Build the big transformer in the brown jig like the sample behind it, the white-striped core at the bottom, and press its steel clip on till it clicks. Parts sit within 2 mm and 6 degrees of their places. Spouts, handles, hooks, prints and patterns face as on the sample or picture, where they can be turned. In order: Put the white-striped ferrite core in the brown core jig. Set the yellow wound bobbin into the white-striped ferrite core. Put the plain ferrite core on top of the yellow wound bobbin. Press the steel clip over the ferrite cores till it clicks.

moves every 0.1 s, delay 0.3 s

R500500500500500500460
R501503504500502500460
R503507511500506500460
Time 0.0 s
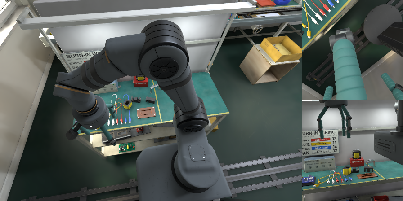C556 R452642306500600501599499515128e505543309

R506513523500508500500
R509520535500509500500
R511525543500510500460
R512527546500511501460
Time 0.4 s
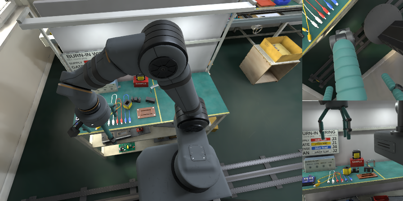C556 R453645311501600501600499508126e506544310

R512527546500512501460
R513526546500512501462
R513527547501512500500
R512527547501512500500
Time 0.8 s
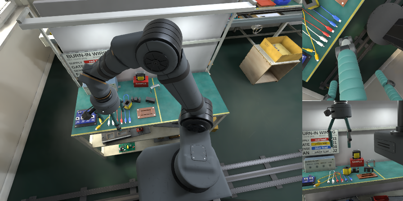C556 R458656330501600500600499492094e505548319

R512527547501512500500
R512527546501512501500
R512527546501512501500
R512527547501512500500
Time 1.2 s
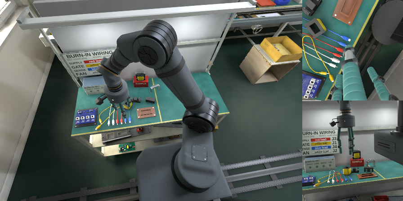C556 R464668350501600499597499474065e503555331

R511526546501511500500
R511527546501511501500
R512526545501511501500
R512525544501510500500
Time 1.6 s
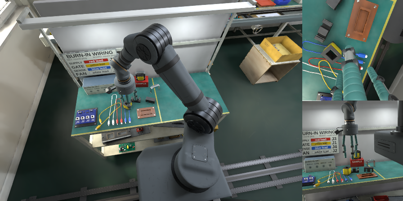C556 R468678368501600499591499459065e502562341

R509521536501509500500
R505515525501509500500
R502507514502506500500
R500502505
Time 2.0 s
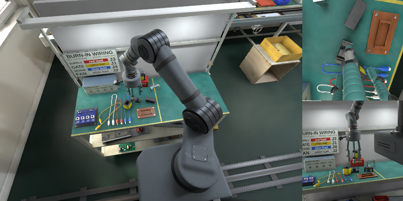C557 R474690388500600498583499444065e503576357

hold
hold
R500501500500500500486
R499507500
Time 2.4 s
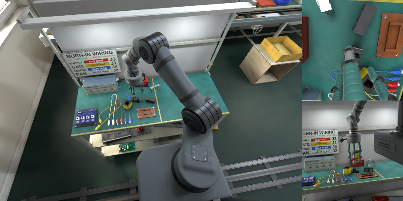C556 R475692392500600500580500440065e503578359

R497513500
R496521500
R497524500
R499521500
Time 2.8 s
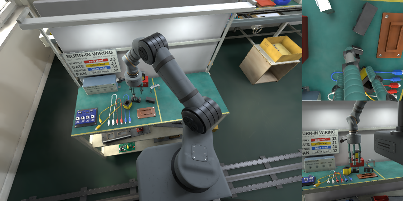C556 R474694392501600500580499440055e502579360

R499515500
R500507500
R500502500
hold
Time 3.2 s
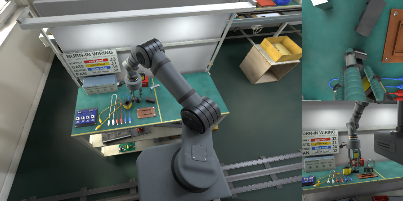C557 R473704392501600500580499440051e500587362

R500500500500500500476
hold
hold
hold
hold
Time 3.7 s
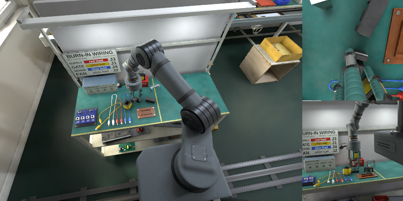C556 R473705392500600500580499439048e500587362

hold
hold
hold
hold
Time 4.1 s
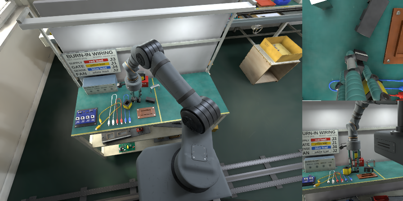C556 R473705392500600500580500439040e500587362

hold
R501494499500499500500
R503488495e508491493
R511486485500496500500e512483489
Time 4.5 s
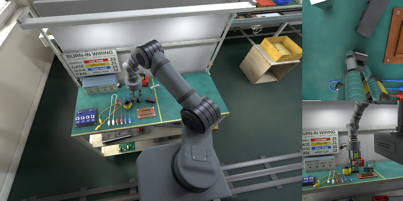C556 R473705392500600500580500440040e500587362

R521488473500493500500
R526491466500491500500
R528493463499491500500
R527496465499491500500
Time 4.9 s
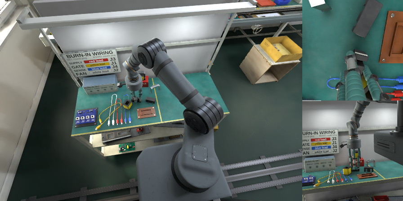C557 R477701387500600501582500443040e504581358

R523498469499491499500
R516501478499491499500
R510503487499492499500
R505502494
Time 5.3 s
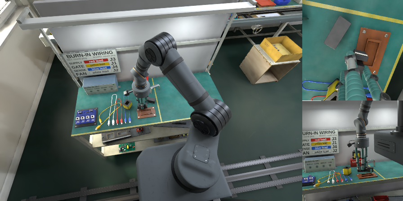C556 R487698374499600501588501453040e509574352

R501500498499499500500
R500499500499500500500
hold
R500500500
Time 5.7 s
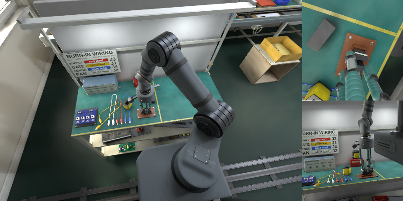C557 R492699367500600500593500463040e511572349

hold
hold
R500500500
R500503500
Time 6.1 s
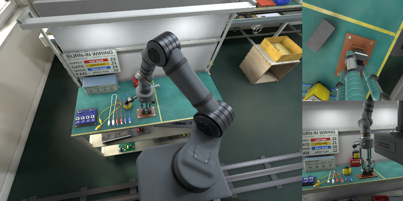C557 R492699367500600500593499463040e511573350

R499505500500501500500
R499505500
R500503500
R500503500
R500503500
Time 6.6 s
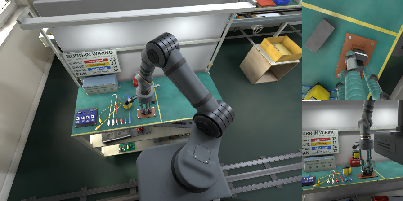C557 R491701367501600499593499462040e510574350

R500504500
R500503500
R500502500
R500499500
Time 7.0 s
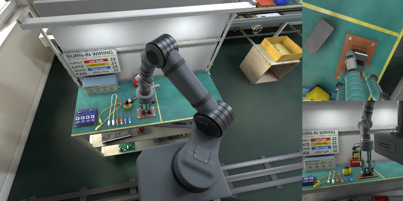C557 R491703367500600499593499463040e509576351

hold
hold
hold
hold
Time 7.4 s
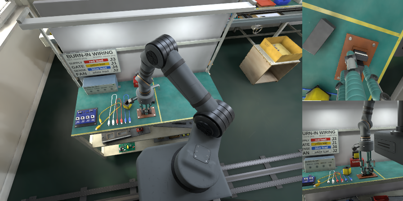C557 R491703367500600500593499463040e509576351

hold
R500500500500500500510
hold
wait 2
R500497500500500500527
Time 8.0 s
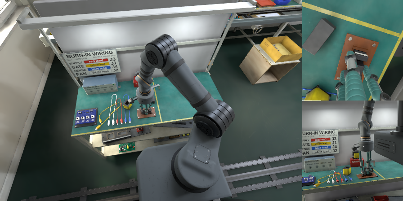C557 R491703367500600500593499462042e509576351

R500491500
R495484501
R483479505
R469479509500501500500
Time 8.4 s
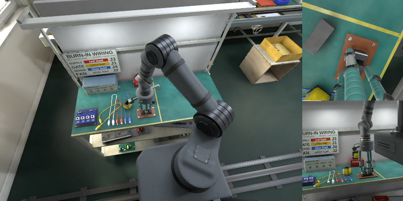C557 R491703367500600500593499462053e510575351

R458484513500502500500
R455490514500503500500
R456492514
R461493512501502500500
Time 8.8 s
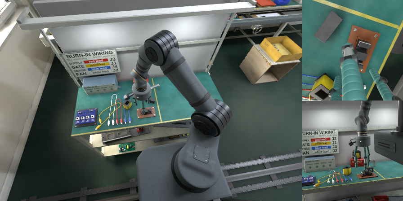C556 R484695370500600500592500462077e508571349

R472494509501502500500
R483496506501502501500
R493498503
hold
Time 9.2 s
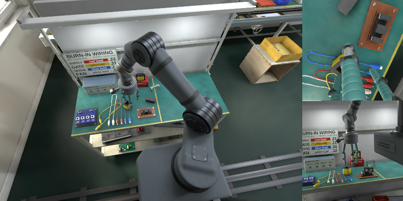C557 R465690376501600500591499458077e495574350

R500500500500500500500
hold
hold
R500506500500500500494
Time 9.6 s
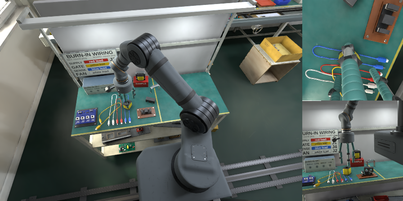C556 R462689377500600501590500457077e495574350

R500511500
R499517500
R499519500
R500517500
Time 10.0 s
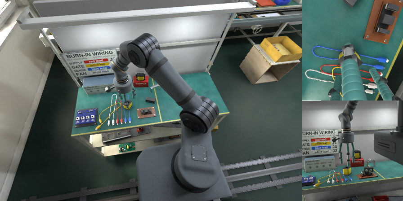C556 R462690377500600500590500457076e494575351

R500512500
R500506500
hold
hold
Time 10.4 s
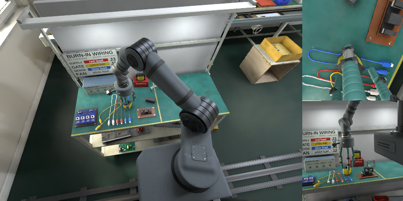C556 R462698377500600500590500457071e492581352

R500500500500500500473
hold
hold
hold
hold
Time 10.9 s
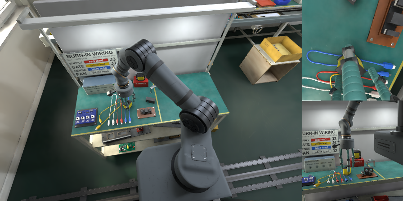C556 R461699377500600500590500457070e492581353

hold
hold
hold
hold
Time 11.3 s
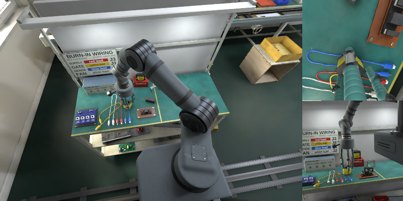C556 R461699377500600500590500457057e492581353

hold
R501493500500499500500
R503486499500497500500
R511479496500493500500
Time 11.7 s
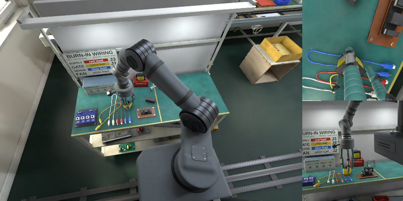C556 R461699377500600500590500457057e492581353

R521477492500489500500
R531482490500486500500
R536490488500484500500
R538495487500483500500
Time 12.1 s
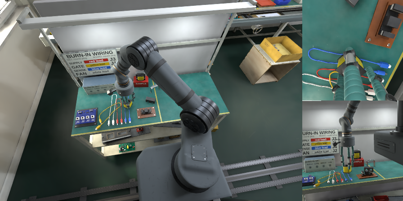C557 R465693376500600501593500464057e497574350

R538496487499483499500
R536496488499483499500
R533497489500484499500
R525500491500485500500
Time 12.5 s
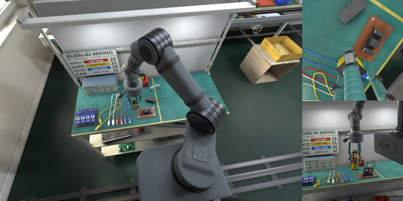C557 R480689370499600501599501487057e508567347

R516503494500487500500
R507503498
R502501499499498499500
hold
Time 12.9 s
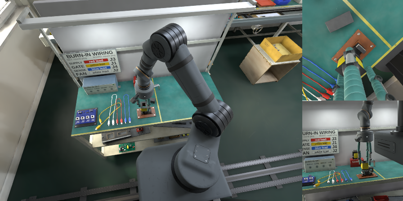C556 R492689366499600501599501511057e515564346

hold
hold
R500501500
R500504500
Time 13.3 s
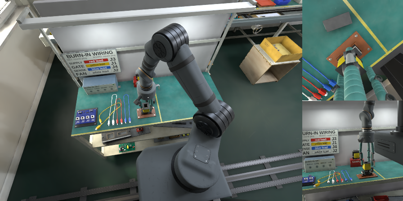C557 R494689366500600500599500515056e515564346

R500505500
R500504500501499500500
R500504500
R500504500500500500500
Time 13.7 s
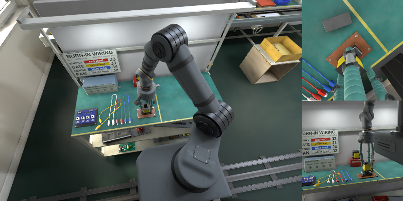C557 R494691366500600500599500515056e514565346

R500504500
R500504500
R500504500
R500504500
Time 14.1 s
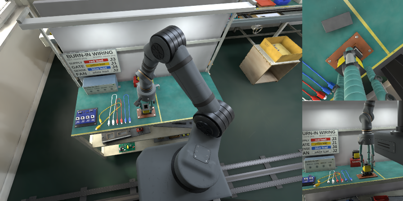C557 R494693366500600501599500516056e513567347

R500504500e502504499
R500504500
R500504500
R500505500
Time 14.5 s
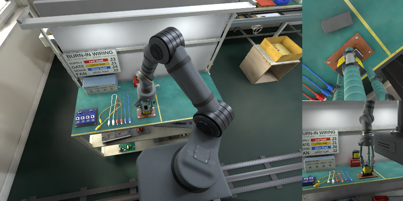C557 R494695366500600501599500516056e513568348

R500505500
R500503500
R500501500
R500501500
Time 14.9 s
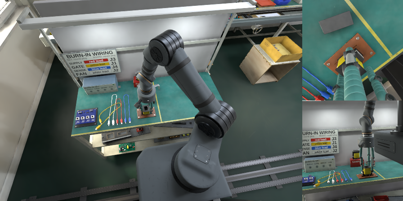C557 R494698366500600501599500516056e513571348

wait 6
R500499500
hold
hold
hold
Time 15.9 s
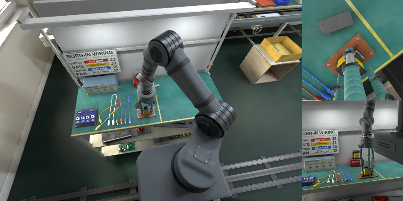C556 R493698366500600501599500516056e512571348

R500500500500500500510
hold
hold
hold
R500500500500500500510
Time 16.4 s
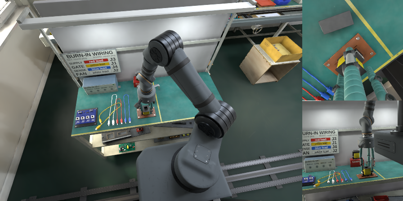C556 R493698366500600501599500516059e512571348

R500496500
R500490501
R503489512500499500500
R507492527500497500500
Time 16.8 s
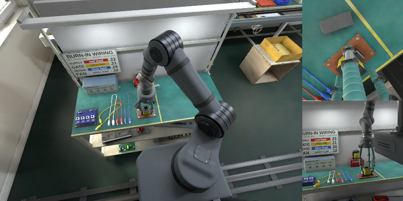C556 R493698366500600501599500516070e512571348

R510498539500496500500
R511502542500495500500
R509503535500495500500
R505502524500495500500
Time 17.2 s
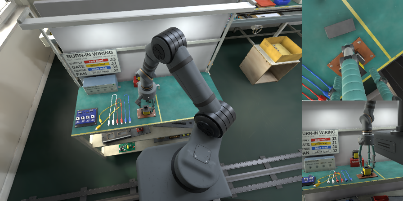C556 R495694374500600501598500518077e517570352

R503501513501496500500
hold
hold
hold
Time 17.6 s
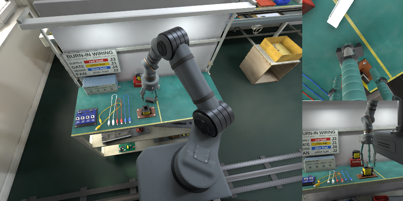C557 R498695386500600500597500525077e519573358

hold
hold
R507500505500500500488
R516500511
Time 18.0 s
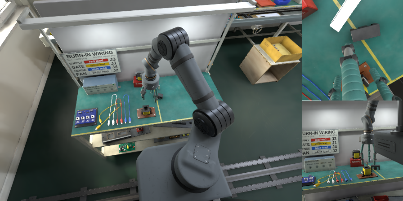C556 R499695387500600501596500526077e519573358

R528500519500499500500
R535500523
R531500520500499500500
R522500514500499500500
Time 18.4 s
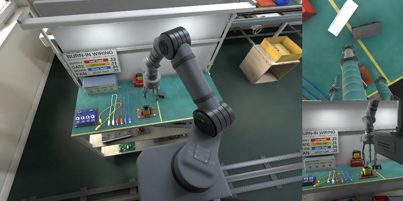C556 R503695390500600500596500527065e524574361

R510500507
hold
hold
R500509501500500500489
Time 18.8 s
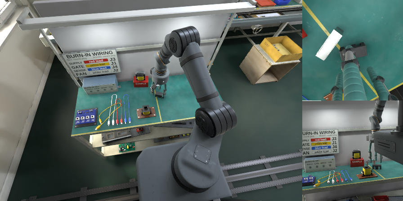C557 R515695398499600500596501528065e531575364

R501517502
R502520502
R501516501
R500509500
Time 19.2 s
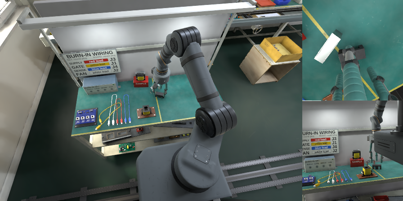C556 R515697398500600500596500528062e531578365

hold
hold
R500500500500500500473
hold
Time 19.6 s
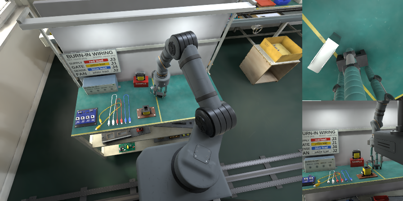C556 R515703399499600500596501528054e530581367

hold
hold
hold
hold
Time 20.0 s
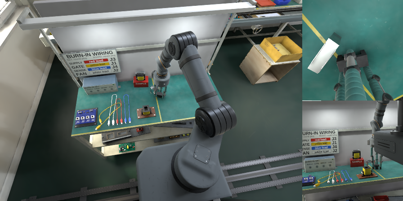C556 R515703399499600500596501528044e530581367

hold
hold
hold
hold
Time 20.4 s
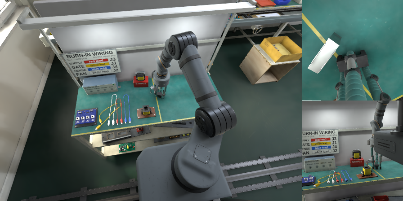C556 R515703399499600500596501528040e530581367

R500492500500499500500
R499482498500498500500
R493471490500495500500
R486466479500492500500
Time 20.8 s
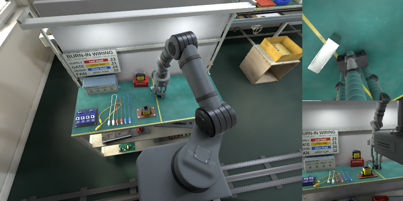C557 R516703398499600500596501528040e530581367

R478472468500490500500
R473482460500490499500
R470489456499489500500
R470491456499489500500
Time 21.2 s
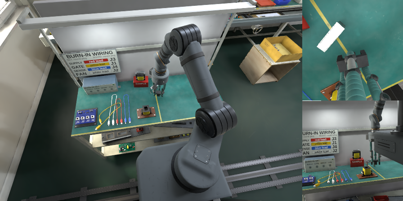C556 R510690391499600501592501539040e528569358

R472493459499489500500e484491475
R474495463499489500500e484493478
R482498473499490501500
R488502483499492501500
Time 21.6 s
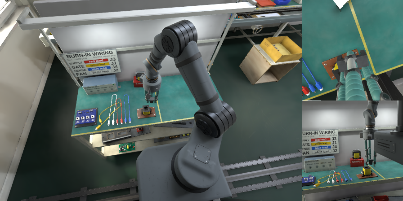C557 R499686374500600501586500551040e522564350

R495502493499495500500
R499501498500498500500
hold
hold
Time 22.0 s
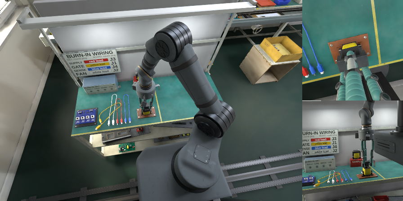C557 R492686364499600500578501563040e516562343

hold
R500501500500501500500
R500504500
R500505500
R500505500
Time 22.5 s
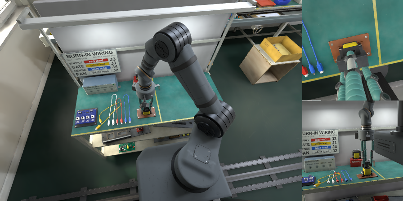C557 R492686364499600500578501563040e516562343

R500504500
R500504500
R501504500
R500504500
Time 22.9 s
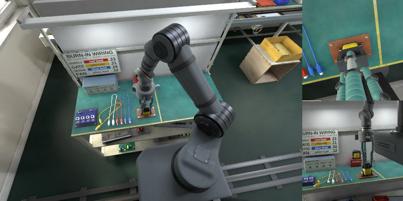C557 R492688364499600500578501562040e515564344

R500504500
R500504500
R500504500
R500504500
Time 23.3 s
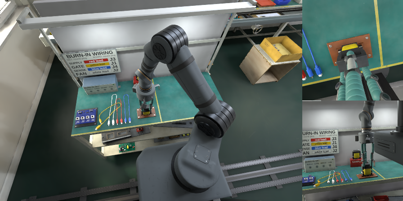C557 R492691364499600500578501562040e514565345

R500504500
R500504500
hold
R500502500
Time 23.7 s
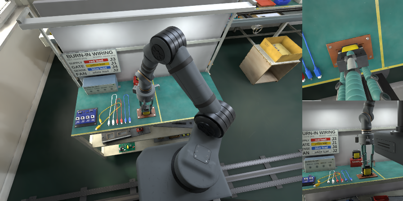C557 R492693364499600500578501562040e513567346

hold
hold
R500499500
hold
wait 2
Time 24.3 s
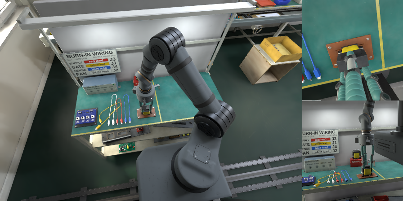C556 R492693364499600500578501562040e513567346

hold
R500500500500500500510
hold
hold
hold
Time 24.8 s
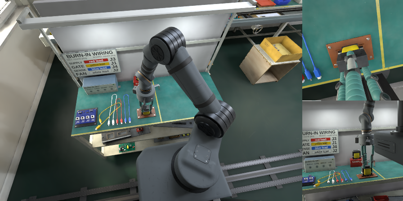C557 R492693364499600500578501562040e513567346

R500500500500500500526
R501496503
R502491507
R507491520500497500500
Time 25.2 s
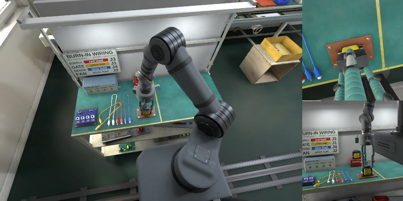C556 R492693364499600500578501562050e513567346

R512494535500495500500
R517497546500493500500
R518497551500492499500
R518497551501491499500
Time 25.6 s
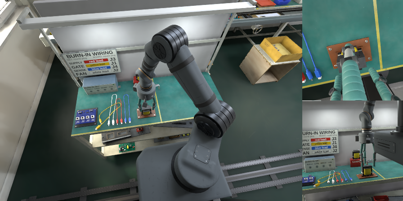C556 R494690370499600500576501565076e517566350

R517497550501491500500
R517498549501491500500
R516498547501491500500
R512498537501492499500
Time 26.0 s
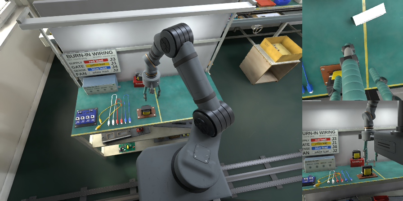C557 R500689388499600499569501572076e522570357

R508499525501493499500
R504499513502495500500
hold
hold
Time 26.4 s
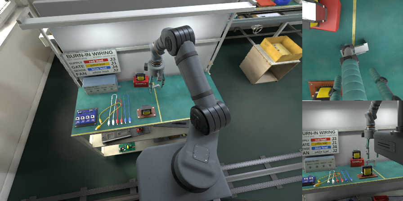C557 R507688409500600499558501581076e527578367

hold
R498509500500500500469
R498516500
R499518500
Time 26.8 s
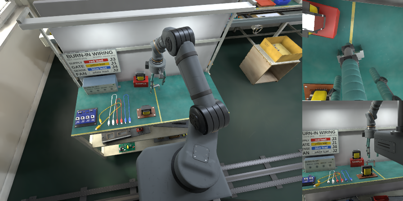C556 R508687411499600500556500583076e527578368

R500515500500501500500
R500509500
R499503500
hold
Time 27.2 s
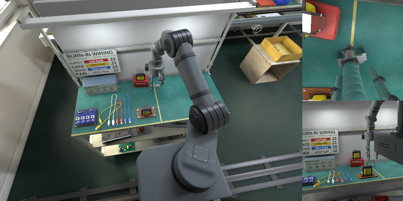C557 R508693411499600500556500583060e526582370

R500500499500500500473
hold
hold
hold
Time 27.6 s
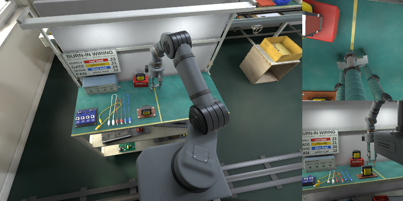C556 R508695411499600500556500583045e526583370

hold
hold
hold
hold
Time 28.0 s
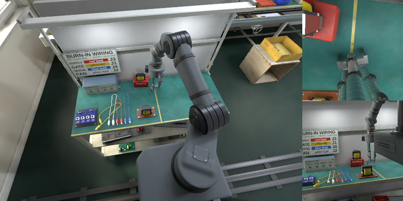C556 R508695411499600500556500583031e526583370

hold
hold
R500493500
R499484498500501500500
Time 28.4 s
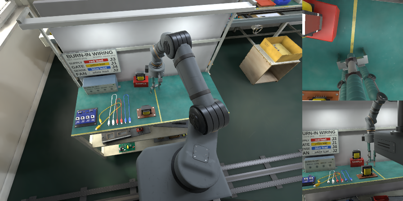C556 R508695411499600500556500583030e526583370

R496475489500503500500
R493471478500505500500
R488474466499506500500
R485483457499506500500
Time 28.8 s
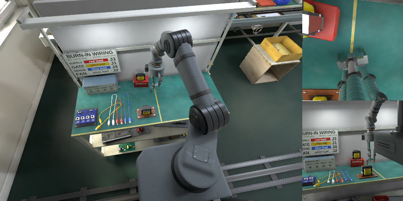C557 R507691410499600500558500582030e526577367

R484488453499506499500
R484489452499507500500
R484489453499507500500e495482471
R485489453498507500500
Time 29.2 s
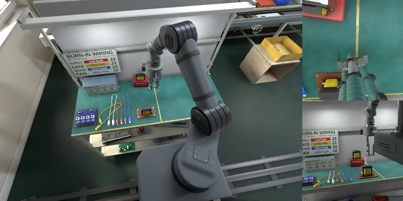C556 R503682398499600501563500577030e525568359

R486491457498507500500
R487494462499507500500
R490498472499506500500
R494501482499505500500
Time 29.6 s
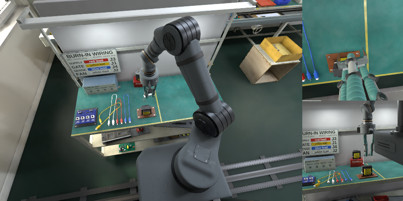C556 R496676375500600501572500569030e521557344

R497502492
hold
hold
hold
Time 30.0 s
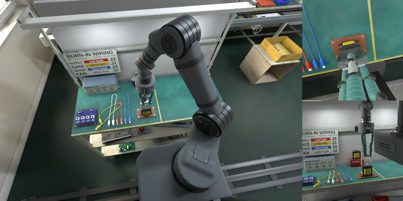C556 R492675365500600501577500563030e519555340

R501502501
R501505501500501500500
R500508500
R500509500
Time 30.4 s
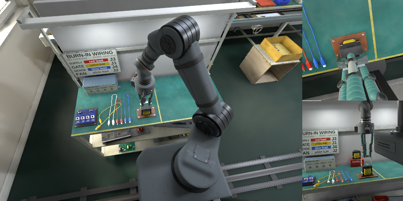C556 R492676364500600500578500563030e519556340

R500511500
R500513500
R500514500
R500514500
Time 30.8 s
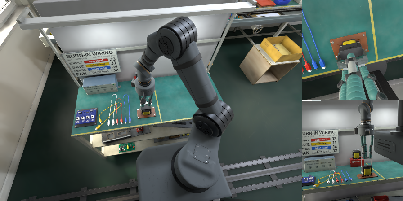C556 R492679364500600500578500562030e518557341

R500513500
R500512500
R500512500
R500512500
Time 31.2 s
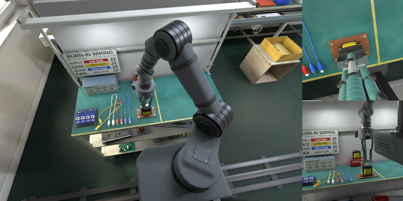C556 R492685364500600500578500562030e515561343

R500511500
R500509500
R501511500
R501514500
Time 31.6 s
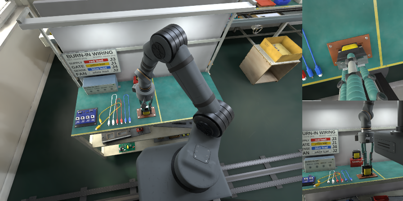C556 R492690364500600500578500562029e513565345

R501515500
R501516500
R501516499
hold
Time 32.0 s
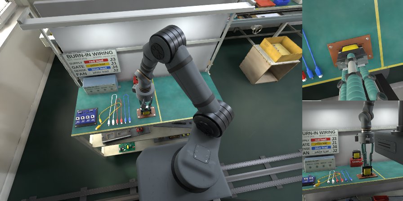C556 R491691365499600501578500562029e512565347

hold
R501510499
R501505499
R501502500
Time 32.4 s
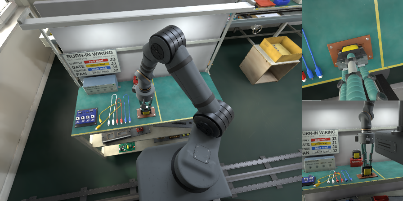C556 R491691365499600501578500562029e512565347

R501500499
R501499499
hold
hold
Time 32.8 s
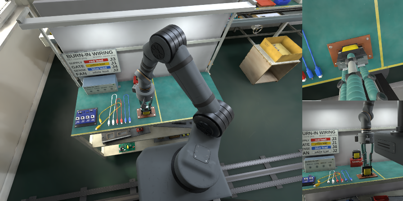C556 R492690364500600500578500562029e513565345

R500500500500500500510
R500500500500500500512
hold
hold
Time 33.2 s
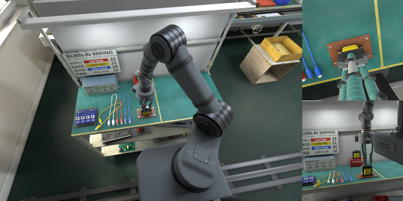C556 R492691364500600500578500562031e513565345

hold
R500499500500500500533
R500491500
R500480500
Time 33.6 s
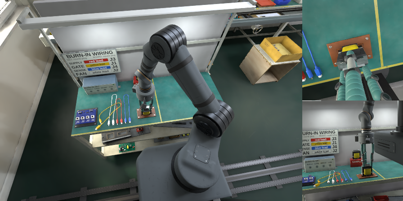C557 R492691364499600500578500562042e513565345

R500465500
R500456499
R500461499
R500473500
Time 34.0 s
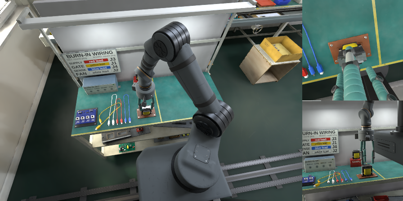C557 R492682364499600500578500562069e517559342

R500487501
R500496500
hold
hold
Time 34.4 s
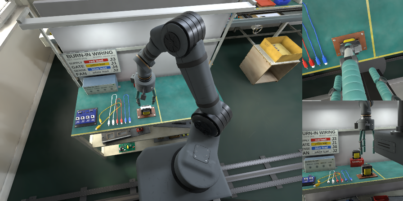C556 R492669364499600501578500562075e521552337

hold
hold
hold
hold
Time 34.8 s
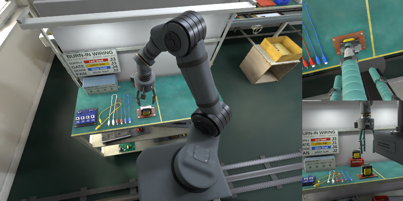C556 R492669364500600500578500562075e521552337

hold
hold
hold
hold
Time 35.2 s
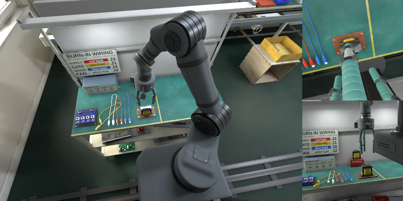C556 R492669364500600500578500562075e521552337

done
